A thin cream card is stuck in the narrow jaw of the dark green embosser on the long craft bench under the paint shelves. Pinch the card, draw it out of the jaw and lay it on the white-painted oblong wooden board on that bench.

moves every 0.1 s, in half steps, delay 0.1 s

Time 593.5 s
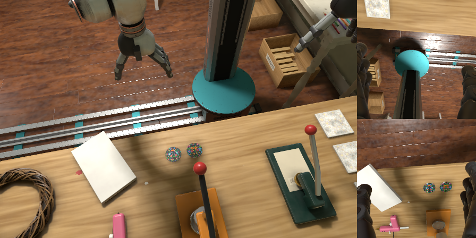C559 R468630362500600500598500519126t500425645i523574647m500574647r477574647e421584429 L589606363500600500402500481126t500576645i523426647m500426647r477426647e656560409

hold
Ri500503499r500503499
Ri500511495r500511495
Ri500517491r500517491
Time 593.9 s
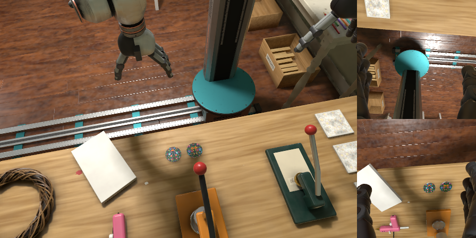C559 R468630362500600500598500519126t500425645i523577646m500574647r477577646e421584429 L589606363500600500402500481126t500576645i523426647m500426647r477426647e656560409

Ri500519489r500519489
Ri500514491r500514491
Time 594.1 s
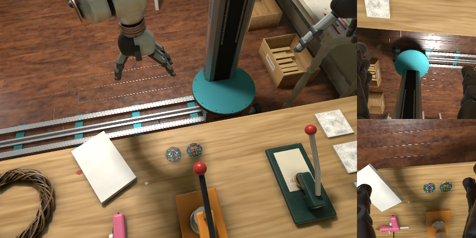C559 R468630362500600500598500519126t500425645i523588640m500574647r477588640e421584429 L589606363500600500402500481126t500576645i523426647m500426647r477426647e656560409

Ri500512491r500512491
Ri500509493r500509493
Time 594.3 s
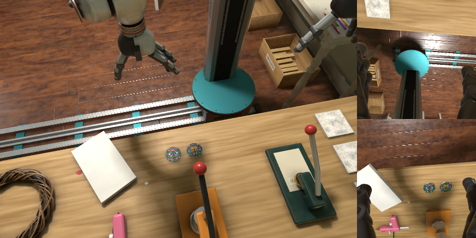C559 R468630362500600500598500519126t500424645i523596635m500574647r477596635e421584429 L589606363500600500402500481126t500576645i523426647m500426647r477426647e656560409

hold
Rt500501500i500504497r500504497
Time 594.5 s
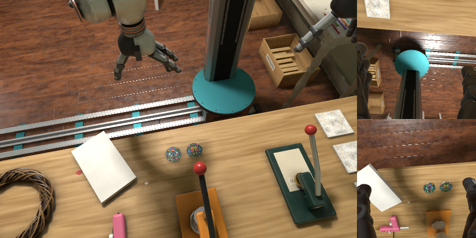C559 R468630362500600500598500519126t500424645i523601630m500574647r477601630e421584429 L589606363500600500402500481126t500576645i523426647m500426647r477426647e656560409

R510504497t500506500m500494500 L511500504
R526508494497500499500t500512500m500489500 L529500510
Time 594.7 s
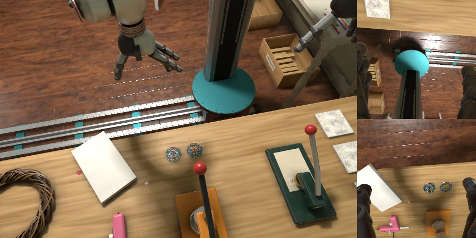C559 R469630362500600500598500519126t500426645i523603629m500572647r477603629e421584429 L589606363500600500402500481126t500576645i523426647m500426647r477426647e657560410

R548516490493500499500t500512500m500489500 L556500520
R572522488490500498500t500510499m500490499 L581500530
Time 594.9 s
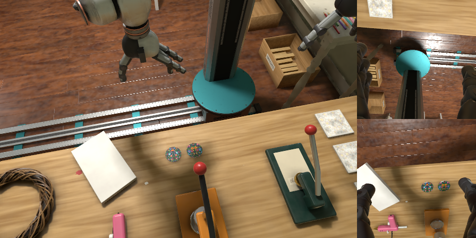C559 R474632361500600497598500519112t500434645i523603629m500564647r477603629e422583427 L595606365500600500402500481126t500576645i523426647m500426647r477426647e663561411

R586526485488500497500t500508499m500489499 L595500536
R593528482485500496500t500506500m500489500 L602500537
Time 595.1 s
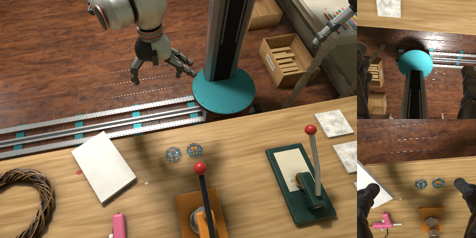C559 R484635359501600493598500519101t500439645i523603629m500558647r477603629e425582422 L606606369500600499402500481126t500576645i523426647m500426647r477426647e673561416

R595530481482500495500t500506500m500495500 L602500537
R593532482480500496500t500506500m500496500e532484456 L602498537
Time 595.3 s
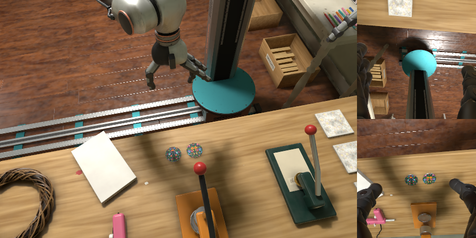C559 R497640356502599485598501519092t500442645i523603629m500552647r477603629e428582417 L620606374500600499402500481126t500576645i523426647m500426647r477426647e684562421

R593532482480498494500t500502500m500498500 L594498535
R596530483480498494500t500506501i500497502m500482500r500497502 L584500531e560506551
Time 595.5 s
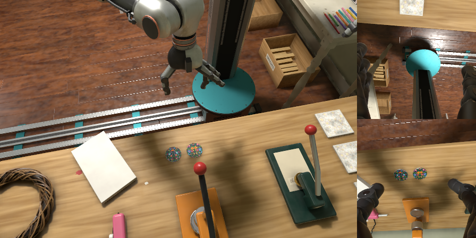C559 R505642354503598479598501519089t500444645i523603629m500551646r477603629e433580411 L628606377500600499402500481126t500576645i523426647m500426647r477426647e692564428

R595532481480500494500t500499500i500500499m500499500r500500499 L565500524e545502543
R594532479480500494500t500504500i500501499r500501499 L545500516
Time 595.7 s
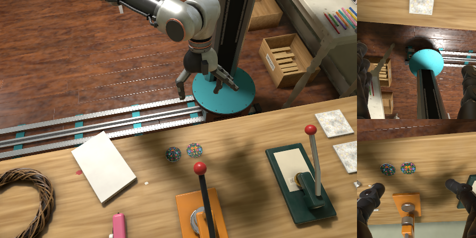C559 R515646352505596472598501519079t500446646i523600631m500543647r477600631e439579405 L635606380500600499402500481126t500576645i523426647m500426647r477426647e698564433

R593532477478500495500 L527502509
R593534475478500495500
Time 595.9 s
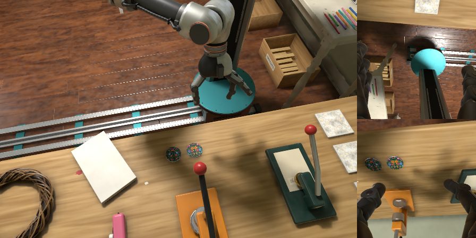C559 R526649350506593464598501519084t500447645i523603629m500549647r477603629e446579398 L639606381500600500402500481126t500576645i523426647m500426647r477426647e700565435

R593534473478498495500
R592534469478498495500e575508448
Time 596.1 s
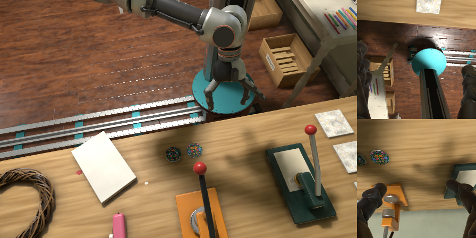C559 R536653346508590457598501519084t500448645i523603628m500550647r477603628e454580392 L639606381500600500402500481126t500576645i523426647m500426647r477426647e700565435

R588534466480500494500e581510452
R589534464480500494500e583518456
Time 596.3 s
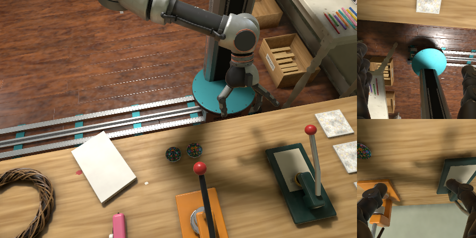C559 R546657343509586451598500519084t500448645i523603629m500550646r477603629e463581387 L639606381500600500402500481126t500576645i523426647m500426647r477426647e700565435

R587536460480498496500e577542461
R587536458482498495500e571568468
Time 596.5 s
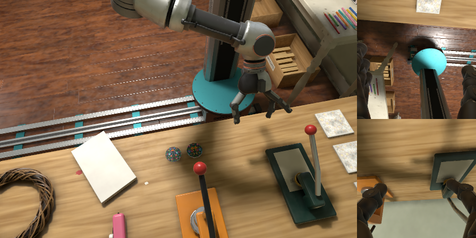C559 R556661338511583445598500519084t500448645i523603629m500550646r477603629e472585382 L639606381500600500402500481126t500576645i523426647m500426647r477426647e700564435

R583536456485500496500e564586476
R579538453486500498500e565580482
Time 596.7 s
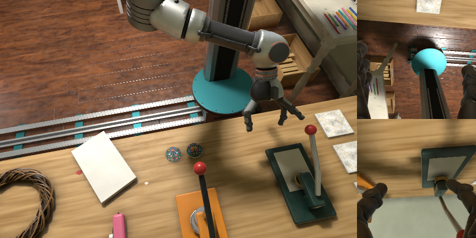C559 R565665334512580441598500519084t500448645i523603629m500550646r477603629e479595379 L639607381500600500402500481126t500576645i523426647m500426647r477426647e700566435

R572534452490500498500
R562530459495500498500
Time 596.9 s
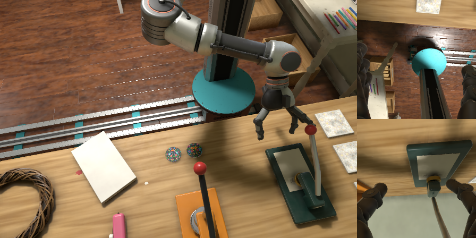C559 R574669328512578438598500519084t500448645i523603629m500550646r477603629e488600378 L639606381500600500402500481126t500576645i523426647m500426647r477426647e700564435

R546522467
R533514475
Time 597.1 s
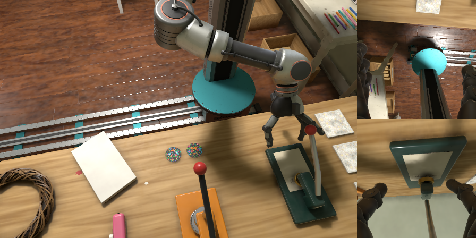C559 R579672325512577438598500519084t500448645i523603629m500550646r477603629e494603377 L639606381500600500402500481126t500576645i523426647m500426647r477426647e700565435

R517508485
R505502493
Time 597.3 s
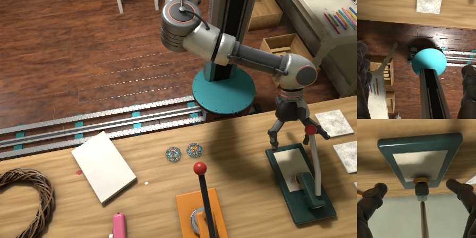C559 R582673323512577437598500519084t500448645i523603629m500550646r477603629e496604377 L639606381500600500402500481126t500576645i523426647m500426647r477426647e700565435

hold
hold
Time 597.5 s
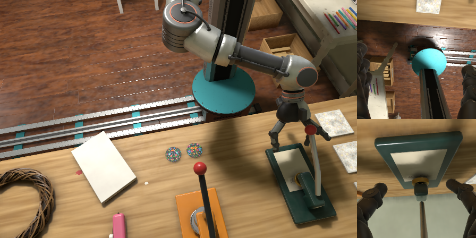C559 R582673323512577437598500519084t500448645i523603629m500550646r477603629e496604377 L639606381500600500402500481126t500576645i523426647m500426647r477426647e700565435

R501502497
R504510489
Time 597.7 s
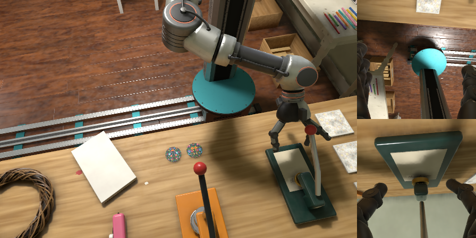C559 R582673322512577437598500519084t500448645i523603629m500550646r477603629e496604377 L639606381500600500402500481126t500576645i523426647m500426647r477426647e700565435

R509520478
R513528467
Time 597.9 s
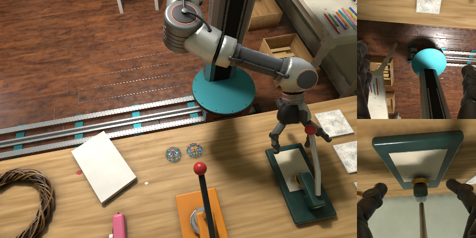C559 R583675320512577437598500519084t500448645i523603629m500550646r477603629e498606377 L639606381500600500402500481126t500576645i523426647m500426647r477426647e700565435

R515534462
R512532465497502499500
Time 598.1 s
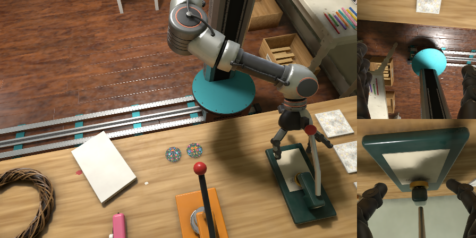C559 R584678316512577437598500519084t500448645i523603629m500550646r477603629e502608377 L639606381500600500402500481126t500576645i523426647m500426647r477426647e700565435

R509528473
R505518482
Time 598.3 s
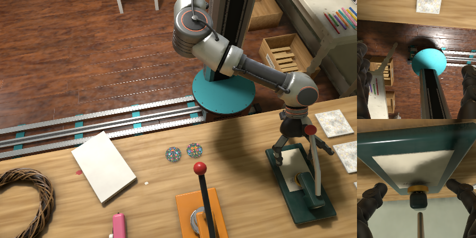C559 R586682312512576437598500518084t500448645i523603629m500550646r477603629e504610377 L639606381500600500402500481126t500576645i523426647m500426647r477426647e700565435

R502512490e511500499
R501510493
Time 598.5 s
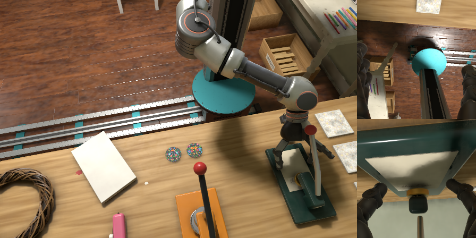C559 R586683311512576436598500518084t500448645i523603629m500550646r477603629e506611377 L639606381500600500402500481126t500576645i523426647m500426647r477426647e700565435

R502508495
R501506497
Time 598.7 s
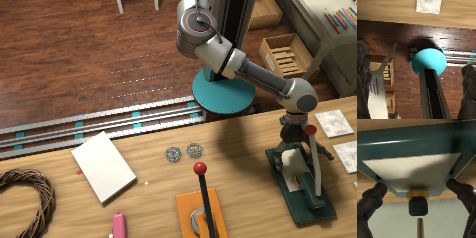C559 R586684311512576436598500518084t500448645i523603629m500550646r477603629e506611377 L639606381500600500402500481126t500576645i523426647m500426647r477426647e700565435

hold
hold
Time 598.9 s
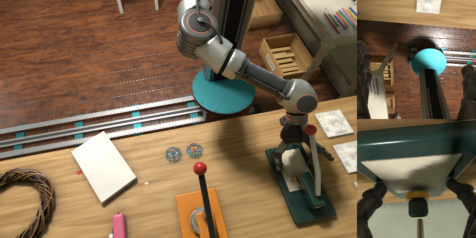C559 R586684311512576436598500518084t500448645i523603629m500550646r477603629e507611377 L639606381500600500402500481126t500576645i523426647m500426647r477426647e700565435

Rt500505499m500494500
Rt500510499m500489500
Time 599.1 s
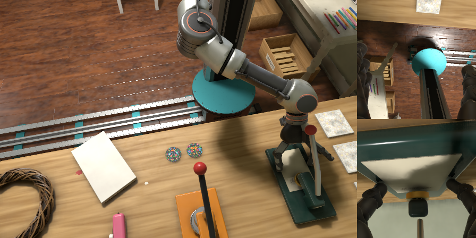C559 R586684311512576436598500518084t500448645i523603629m500550646r477603629e507611377 L639606381500600500402500481126t500576645i523426647m500426647r477426647e700565435

Rt500511500m500488500
Rt500509500m500495500
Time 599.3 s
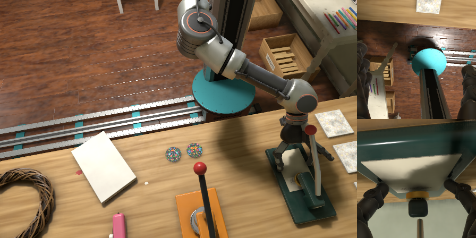C559 R586684311512576436598500518071t500454645i523603629m500542646r477603629e506611377 L639606381500600500402500481126t500576645i523426647m500426647r477426647e700565435

Rt500507500m500495500
Rt500497500m500499500
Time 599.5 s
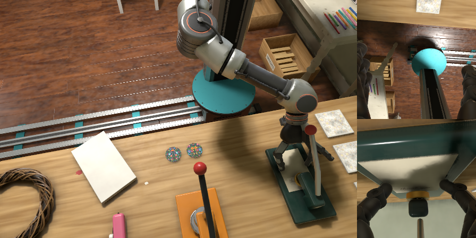C559 R586684311512576436598500518067t500456645i523603629m500541646r477603629e506611377 L639606381500600500402500481126t500576645i523426647m500426647r477426647e700565435

Ri500497503m500495500r500497503
Ri500495505r500495505
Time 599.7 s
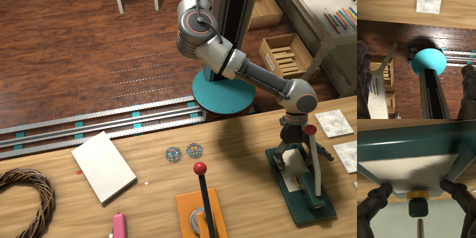C559 R586684311512576436598500519067t500455645i523603629m500540646r477603629e506611377 L639606381500600500402500481126t500576645i523426647m500426647r477426647e700565435

Rt500501500i500494505m500493500r500494505
Ri500497503r500497503
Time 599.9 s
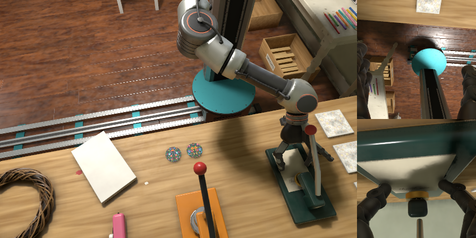C559 R586684311512576436598500519067t500454645i523599632m500538647r477599632e506611377 L639606381500600500402500481126t500576645i523426647m500426647r477426647e700565435

Ri500498501r500498501
R499502498i500497502r500497502
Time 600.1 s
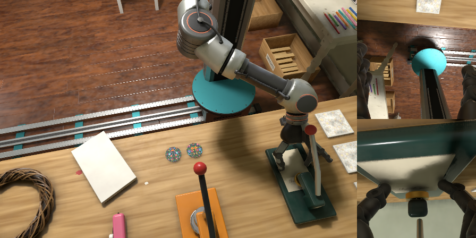C559 R586684311512576436598500519066t500454645i523598633m500538647r477598633e506611377 L639606381500600500402500481126t500576645i523426647m500426647r477426647e700565435

hold
Ri500497502r500497502
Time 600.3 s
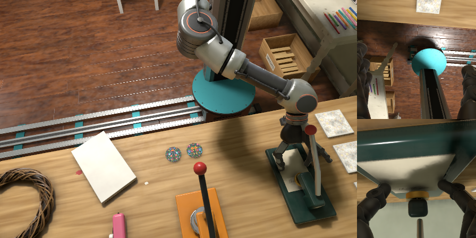C559 R586684311512576436598500519066t500454645i523596635m500538647r477596635e506611377 L639606381500600500402500481126t500576645i523426647m500426647r477426647e700565435

hold
hold
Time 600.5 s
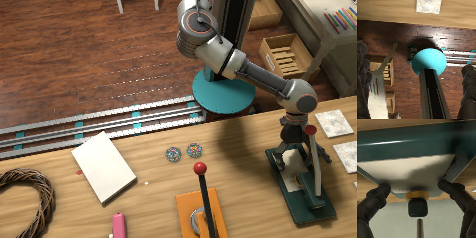C559 R586684311512576436598500519066t500454645i523594636m500538647r477594636e506611377 L639606381500600500402500481126t500576645i523426647m500426647r477426647e700565435

R497502504
R497500508t500502500
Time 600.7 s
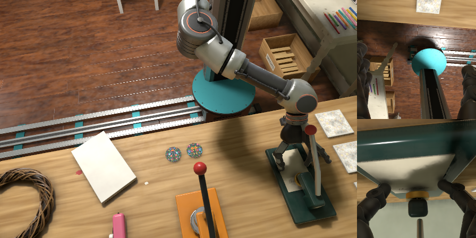C559 R586684311512576436598500519066t500454645i523594636m500538647r477594636e506611377 L639606381500600500402500481126t500576645i523426647m500426647r477426647e700565435

R496500515
R495500522i500501500m500496499r500501500
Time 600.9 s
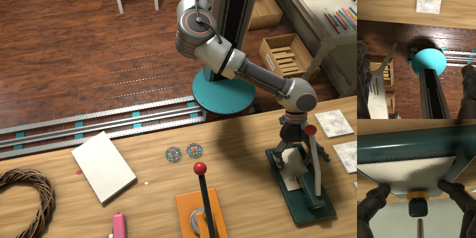C559 R586684312512576436598500518066t500454645i523594636m500537647r477594636e505611377 L639606381500600500402500481126t500576645i523426647m500426647r477426647e700565435

R495500531
R493500537i500501499r500501499
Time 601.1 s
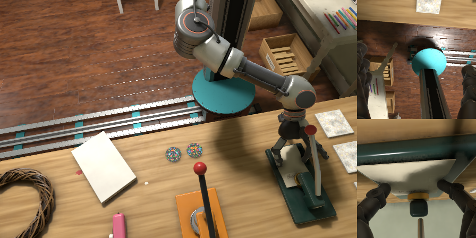C559 R585684316512576436598500519065t500454645i523595635m500537646r477595635e503611377 L639606381500600500402500481126t500576645i523426647m500426647r477426647e700565435

R492498539i500502498m500497500r500502498
R491496542
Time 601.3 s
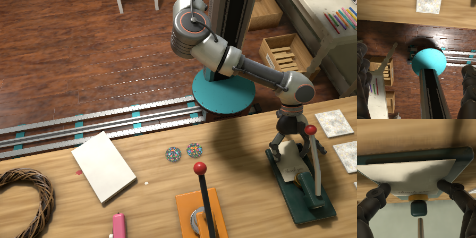C559 R584684320512576436598500518065t500454645i523595635m500537646r477595635e501611377 L639606381500600500402500481126t500576645i523426647m500426647r477426647e700565435

R494488538i500501499r500501499
R493478532e486484498
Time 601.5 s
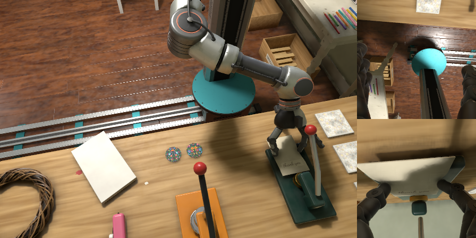C559 R583683325512576436598500519065t500454645i523597634m500537647r477597634e499610377 L639606381500600500402500481126t500576645i523426647m500426647r477426647e700565435

R495468522e489474496
R498462514
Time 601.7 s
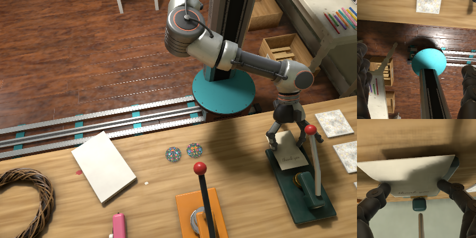C559 R583679327512576436598500519065t500454645i523596634m500537647r477596634e498607377 L639606381500600500402500481126t500576645i523426647m500426647r477426647e700565435

R498460510
R499460507
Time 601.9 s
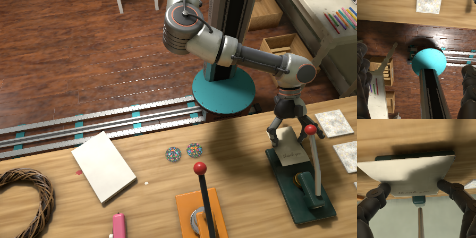C559 R582674329512576436598500519065t500454645i523596634m500537647r477596634e496605377 L639606381500600500402500481126t500576645i523426647m500426647r477426647e700565435

R499470507
R500476504
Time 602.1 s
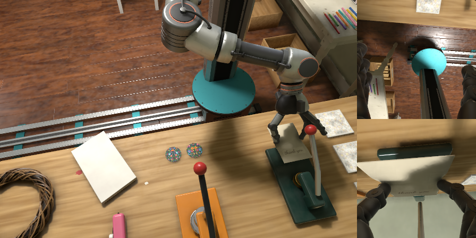C559 R582671330512576436598500519065t500454645i523596634m500537647r477596634e496603377 L639606381500600500402500481126t500576645i523426647m500426647r477426647e700565435

hold
hold
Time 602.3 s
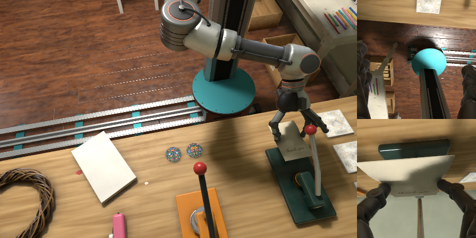C559 R582669330512576436598500519065t500454645i523596634m500537647r477596634e495602377 L639606381500600500402500481126t500576645i523426647m500426647r477426647e700565435

R501500502
hold
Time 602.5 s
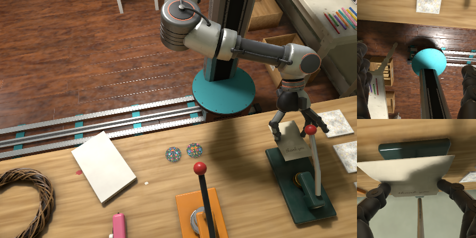C559 R582669330512576436598500518065t500454645i523596634m500537647r477596634e495602377 L639606381500600500402500481126t500576645i523426647m500426647r477426647e700565435

R497500499
R486500498e486506502
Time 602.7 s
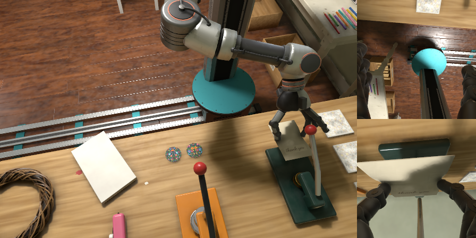C559 R582669330512576436598500518065t500454645i523596634m500537647r477596634e495602377 L639606381500600500402500481126t500576645i523426647m500426647r477426647e700565435

R468498498e463516507
R446494495500498500500e441512511
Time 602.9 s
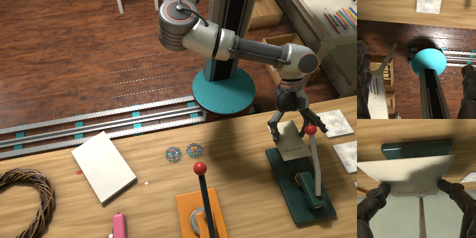C559 R579669330512576436598500518065t500454645i523596634m500537647r477596634e492604377 L639606381500600500402500481126t500576645i523426647m500426647r477426647e700565435

R429492492500496500500e429498514
R419492493500496500500e420490518
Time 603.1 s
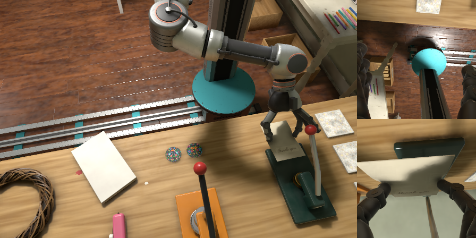C559 R571668329513576437598500520065t500454645i523596634m500537647r477596634e484604379 L639606381500600500402500481126t500576645i523426647m500426647r477426647e700565435

R416492492500494500500e420488523
R416492492500494500500e420486527
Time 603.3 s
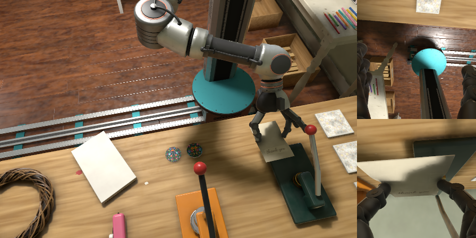C559 R562667328514576437598500522065t500454645i523596634m500537647r477596634e474602381 L639606381500600500402500481126t500576645i523426647m500426647r477426647e700565435

R416492492500494500500
R414494492500492500500
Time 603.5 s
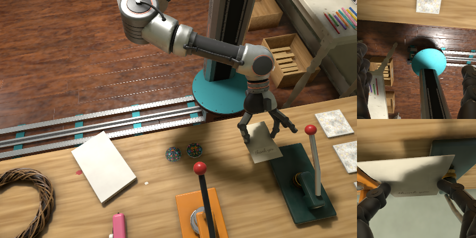C559 R553666327516576437597500524065t500454645i523596634m500537647r477596634e465601385 L639606381500600500402500481126t500576645i523426647m500426647r477426647e700565435

R414496492500492500500
R414496492500492500500e430486543
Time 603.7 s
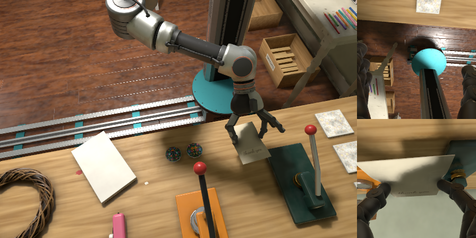C559 R543666326518576437596500528065t500454645i523596634m500537647r477596634e456601390 L639606381500600500402500481126t500576645i523426647m500426647r477426647e700565435

R416496492503492501500
R416498492502492499500
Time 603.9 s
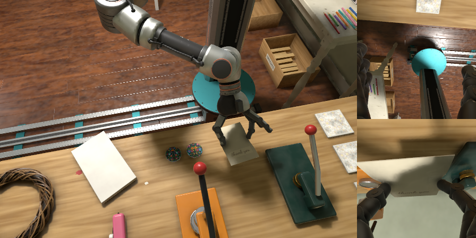C559 R534665326520576439595500531065t500454645i523596634m500537647r477596634e449599395 L639606381500600500402500481126t500576645i523426647m500426647r477426647e700565435

R414498492500492500500
R414500492500492500500
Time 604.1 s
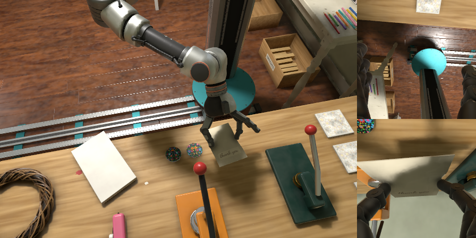C559 R524665325522576439594500534065t500454645i523596634m500537647r477596634e442599400 L639606381500600500402500481126t500576645i523426647m500426647r477426647e700565435

R414500492500490500500e449492551
R413500491500490500500e452492552
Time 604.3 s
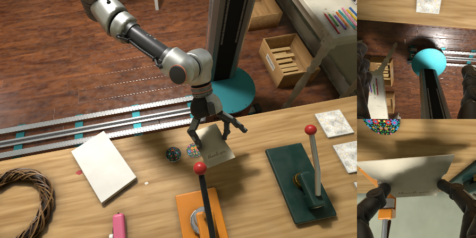C559 R514665324524576440593500537065t500454645i523596634m500537647r477596634e436598406 L639606381500600500402500481126t500576645i523426647m500426647r477426647e700565435

R416500492500490500500e461498548
R416502492500492500500e464500546
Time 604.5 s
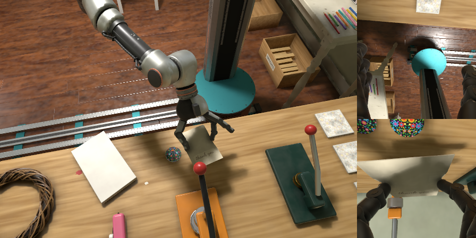C559 R505665323526577441591500541065t500454645i523596634m500537647r477596634e431598412 L639606381500600500402500481126t500576645i523426647m500426647r477426647e700565435

R413500491500492500500e468500544 L500500500
R414500492500490500500
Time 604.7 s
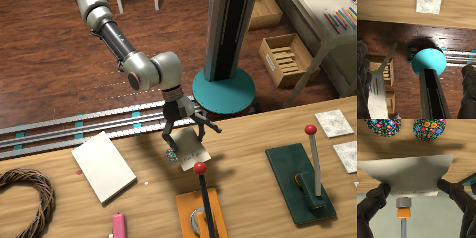C559 R496665322528577442590500543065t500454645i523596634m500537647r477596634e428598417 L639606381500600500402500481126t500576645i523426647m500426647r477426647e700565435

R414500492500490500500
R414502492500492500500
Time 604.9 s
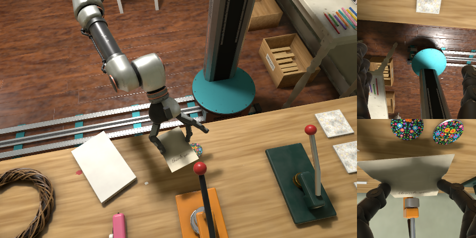C559 R486665321530577443588500547065t500454645i523596634m500537647r477596634e425598421 L639606381500600500402500481126t500576645i523426647m500426647r477426647e700565435

R414502492499492498500
R416500492497490499500
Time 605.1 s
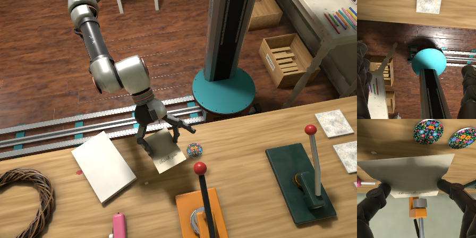C559 R477665321532577444587500549065t500454645i523596634m500537647r477596634e423599425 L639606381500600500402500481126t500576645i523426647m500426647r477426647e700565435

R416500492498490501500
R414500492500492500500
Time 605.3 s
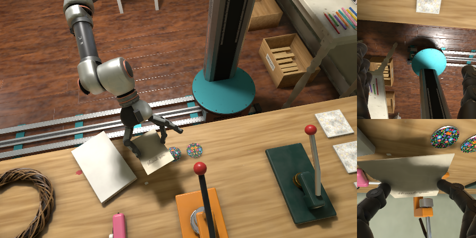C559 R467665320534576445585500553065t500454645i523596634m500537647r477596634e422600428 L639606381500600500402500481126t500576645i523426647m500426647r477426647e700565435

R414502492500494500500
R416500492498494501500
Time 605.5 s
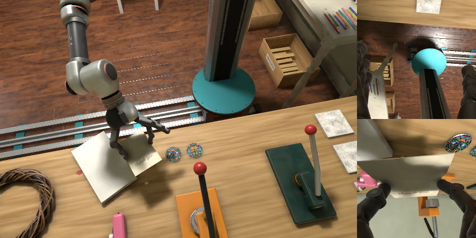C559 R458665319536577447584499555065t500454645i523596634m500537647r477596634e421600429 L639606381500600500402500481126t500576645i523426647m500426647r477426647e700565435

R416502492498494501500
R416504492498494501500
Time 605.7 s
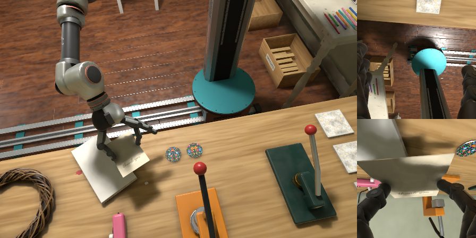C559 R448665318537576447582500557065t500454645i523596634m500537647r477596634e421601430 L639606381500600500402500481126t500576645i523426647m500426647r477426647e700565435

R416510492500494500500
R423526493
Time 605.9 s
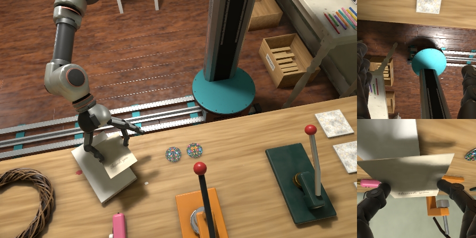C559 R439666317539576448581500559065t500454645i523596634m500537647r477596634e422603429 L639606381500600500402500481126t500576645i523426647m500426647r477426647e700565435

R435544494
R453554494
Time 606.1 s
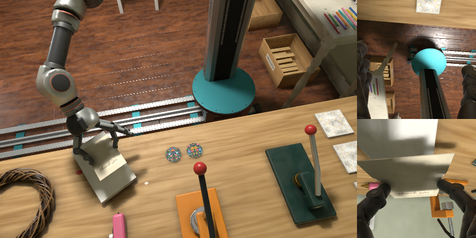C559 R431671317539576449580499560065t500454645i523596634m500537647r477596634e423606426 L639606381500600500402500481126t500576645i523426647m500426647r477426647e700565435

R471558496499500503500e515522480
R487550500
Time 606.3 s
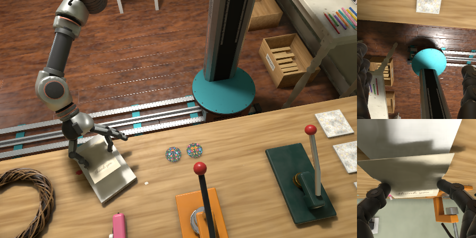C559 R428677316539576449580499560065t500454645i523596634m500537647r477596634e425609424 L639606381500600500402500481126t500576645i523426647m500426647r477426647e700565435

R493534499
R500526500
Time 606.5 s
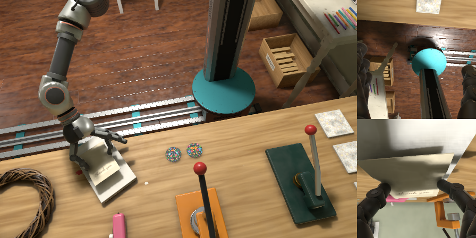C559 R427681316539576448580500560065t500454645i523596634m500537647r477596634e426610423 L639606381500600500402500481126t500576645i523426647m500426647r477426647e700565435

R500520500
R500512500
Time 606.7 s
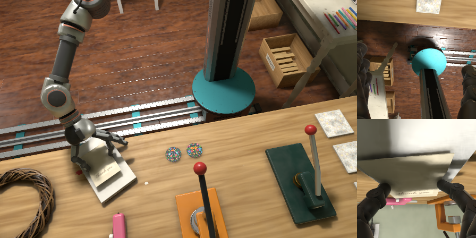C559 R427684316538576448580500560065t500454645i523596634m500537647r477596634e426612422 L639606381500600500402500481126t500576645i523426647m500426647r477426647e700565435

hold
hold
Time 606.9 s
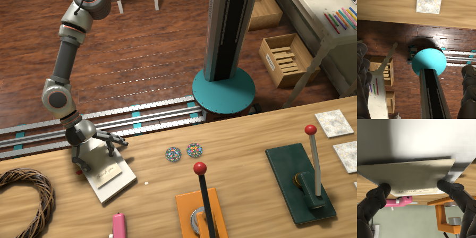C559 R427684316538576448580500560065t500454645i523596634m500537647r477596634e426612422 L639606381500600500402500481126t500576645i523426647m500426647r477426647e700565435

Rt500501500m500498500
Rt500497501i500502499m500504501r500502499
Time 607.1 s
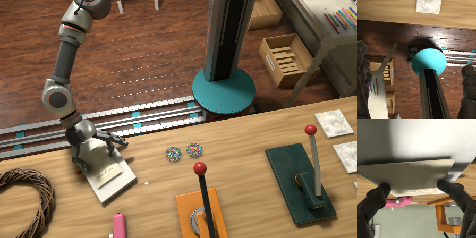C559 R427684316538577448580500560065t500454645i523596634m500537647r477596634e426612422 L639606381500600500402500481126t500576645i523426647m500426647r477426647e700565435

Rt500488501i500505497m500517501r500505497
R500500500t500483500i500506495m500525500r500506495
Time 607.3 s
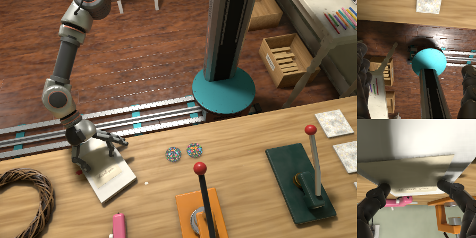C559 R427684316538576448580500560071t500451646i523599633m500540647r477599633e426612422 L639606381500600500402500481126t500576645i523426647m500426647r477426647e700565435

Rt500484500m500525499
Rt500489499i500503497m500520497r500503497
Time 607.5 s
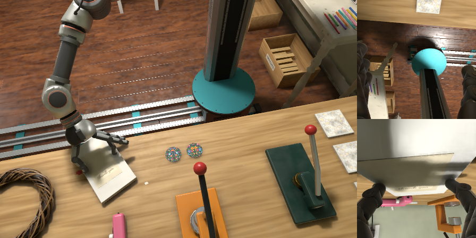C559 R427684316538577448580500560100t500440646i523600632m500558648r477600632e426612422 L639606381500600500402500481126t500576645i523426647m500426647r477426647e700565435

Ri500504497m500507498r500504497
Rt500498499m500501499
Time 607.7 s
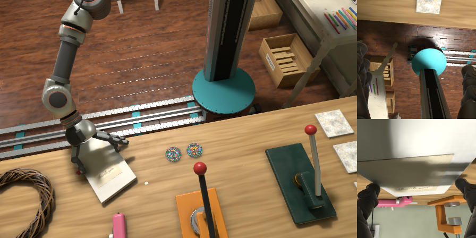C559 R427684316538577448580500560112t500436645i523601631m500566646r477601631e426612422 L639606381500600500402500481126t500576645i523426647m500426647r477426647e700565435

Ri500503497m500497501r500503497
Ri500501499m500498501r500501499
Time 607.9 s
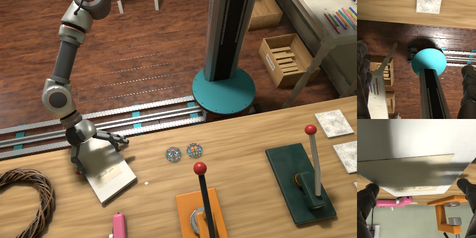C559 R427684316538577448580500560110t500436645i523603629m500564646r477603629e426612422 L639606381500600500402500481126t500576645i523426647m500426647r477426647e700565435

hold
hold
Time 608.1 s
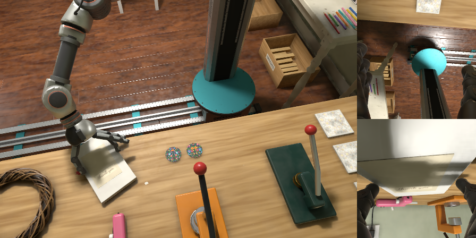C559 R427684316538577448580500560110t500436645i523603629m500563647r477603629e426612422 L639606381500600500402500481126t500576645i523426647m500426647r477426647e700565435

R500498500
R500488500
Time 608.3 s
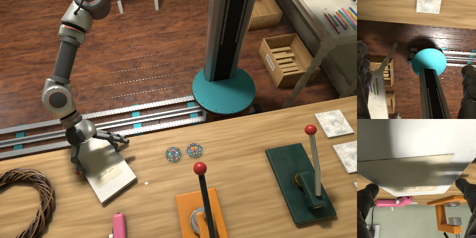C559 R427684316538577448580500560110t500436645i523603629m500563647r477603629e426612422 L639606381500600500402500481126t500576645i523426647m500426647r477426647e700565435

R500474500
R497460504
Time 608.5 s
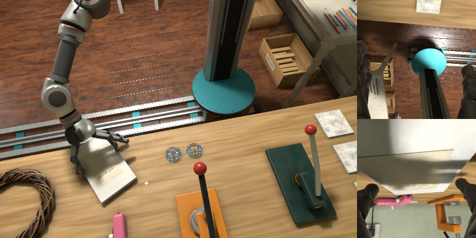C559 R427681316538577448580500560110t500436645i523603629m500563647r477603629e426610423 L639606381500600500402500481126t500576645i523426647m500426647r477426647e700565435

R493446508
R490436516
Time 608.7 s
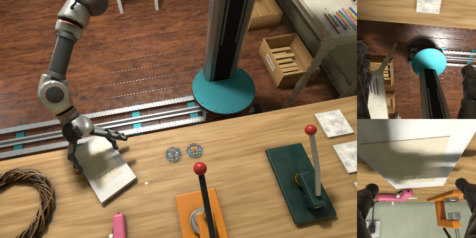C559 R426675317538577448580500560110t500436645i523603629m500563647r477603629e424607425 L639606381500600500402500481126t500576645i523426647m500426647r477426647e700565435

R484430521
R479432526
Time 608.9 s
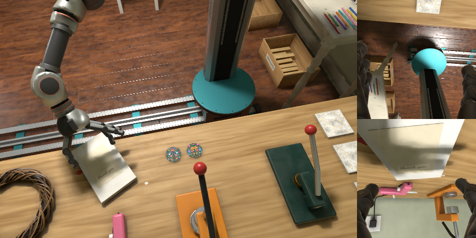C559 R425668319538577448580501560110t500436645i523603629m500563647r477603629e422604429 L639606381500600500402500481126t500576645i523426647m500426647r477426647e700565435

R479440526
R485454520
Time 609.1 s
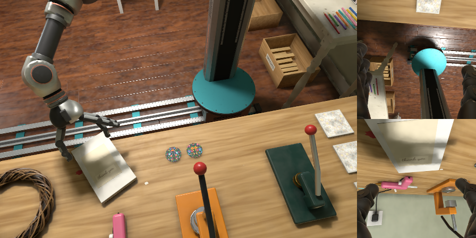C559 R422661322538577448580501559110t500436645i523603629m500563647r477603629e420601432 L639606381500600500402500481126t500576645i523426647m500426647r477426647e700565435

R489468514
R494484505
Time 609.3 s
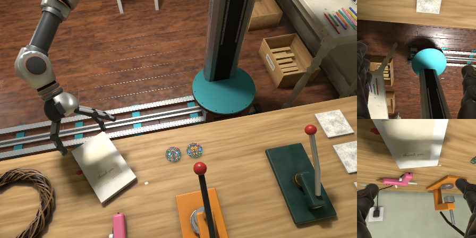C559 R421657324538577448580501560110t500436645i523603629m500563647r477603629e419599434 L639606381500600500402500481126t500576645i523426647m500426647r477426647e700565435

hold
hold
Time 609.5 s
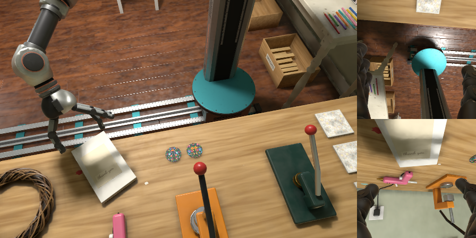C559 R421656324538577448580500560110t500436645i523603629m500563647r477603629e419599434 L639606381500600500402500481126t500576645i523426647m500426647r477426647e700565435

hold
hold
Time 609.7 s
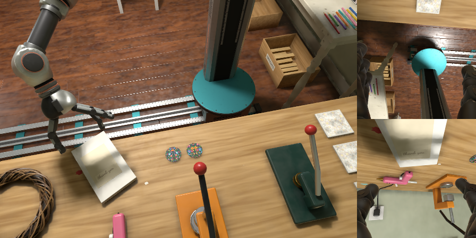C559 R421657324538577448580500560110t500436645i523603629m500563647r477603629e419599434 L639606381500600500402500481126t500576645i523426647m500426647r477426647e700565435

hold
hold
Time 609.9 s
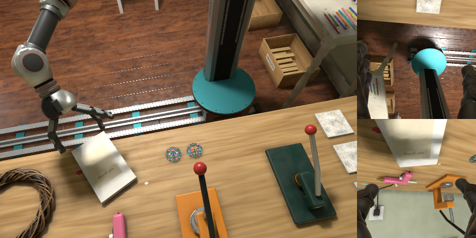C559 R421656324538577448580500560110t500436645i523603629m500563647r477603629e419599434 L639606381500600500402500481126t500576645i523426647m500426647r477426647e700565435

hold
hold
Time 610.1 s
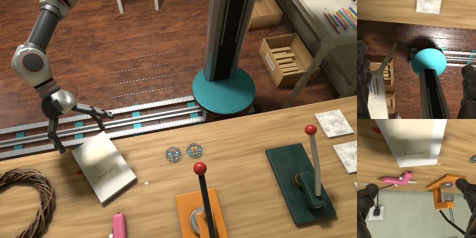C559 R421657324538577448580500560110t500436645i523603629m500563647r477603629e419599434 L639606381500600500402500481126t500576645i523426647m500426647r477426647e700565435

hold
hold
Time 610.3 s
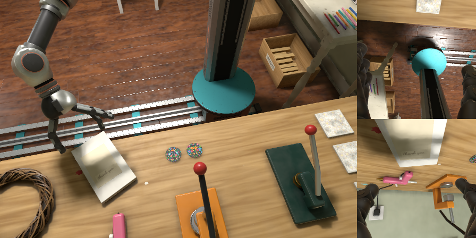C559 R421657324538577448580500560110t500436645i523603629m500563647r477603629e419599434 L639606381500600500402500481126t500576645i523426647m500426647r477426647e700565435

hold
hold
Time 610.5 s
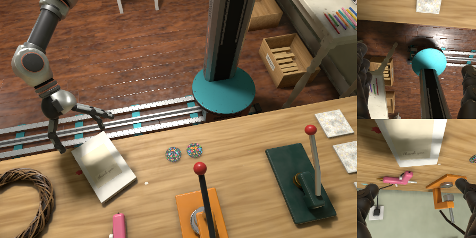C559 R421657324538577448580500560110t500436645i523603629m500563647r477603629e419599434 L639606381500600500402500481126t500576645i523426647m500426647r477426647e700565435

hold
hold
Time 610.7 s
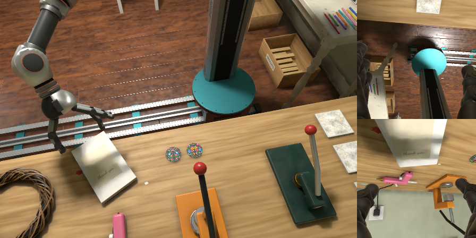C559 R421657324538577448580500560110t500436645i523603629m500563647r477603629e419599434 L639606381500600500402500481126t500576645i523426647m500426647r477426647e700565435

hold
hold
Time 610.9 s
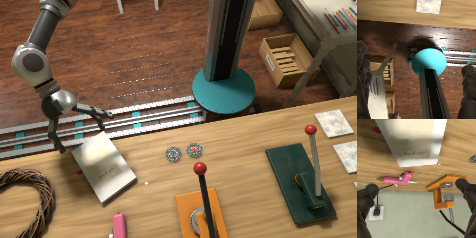C559 R421657324538577448580500560110t500436645i523603629m500563647r477603629e419599434 L639606381500600500402500481126t500576645i523426647m500426647r477426647e700565435

done
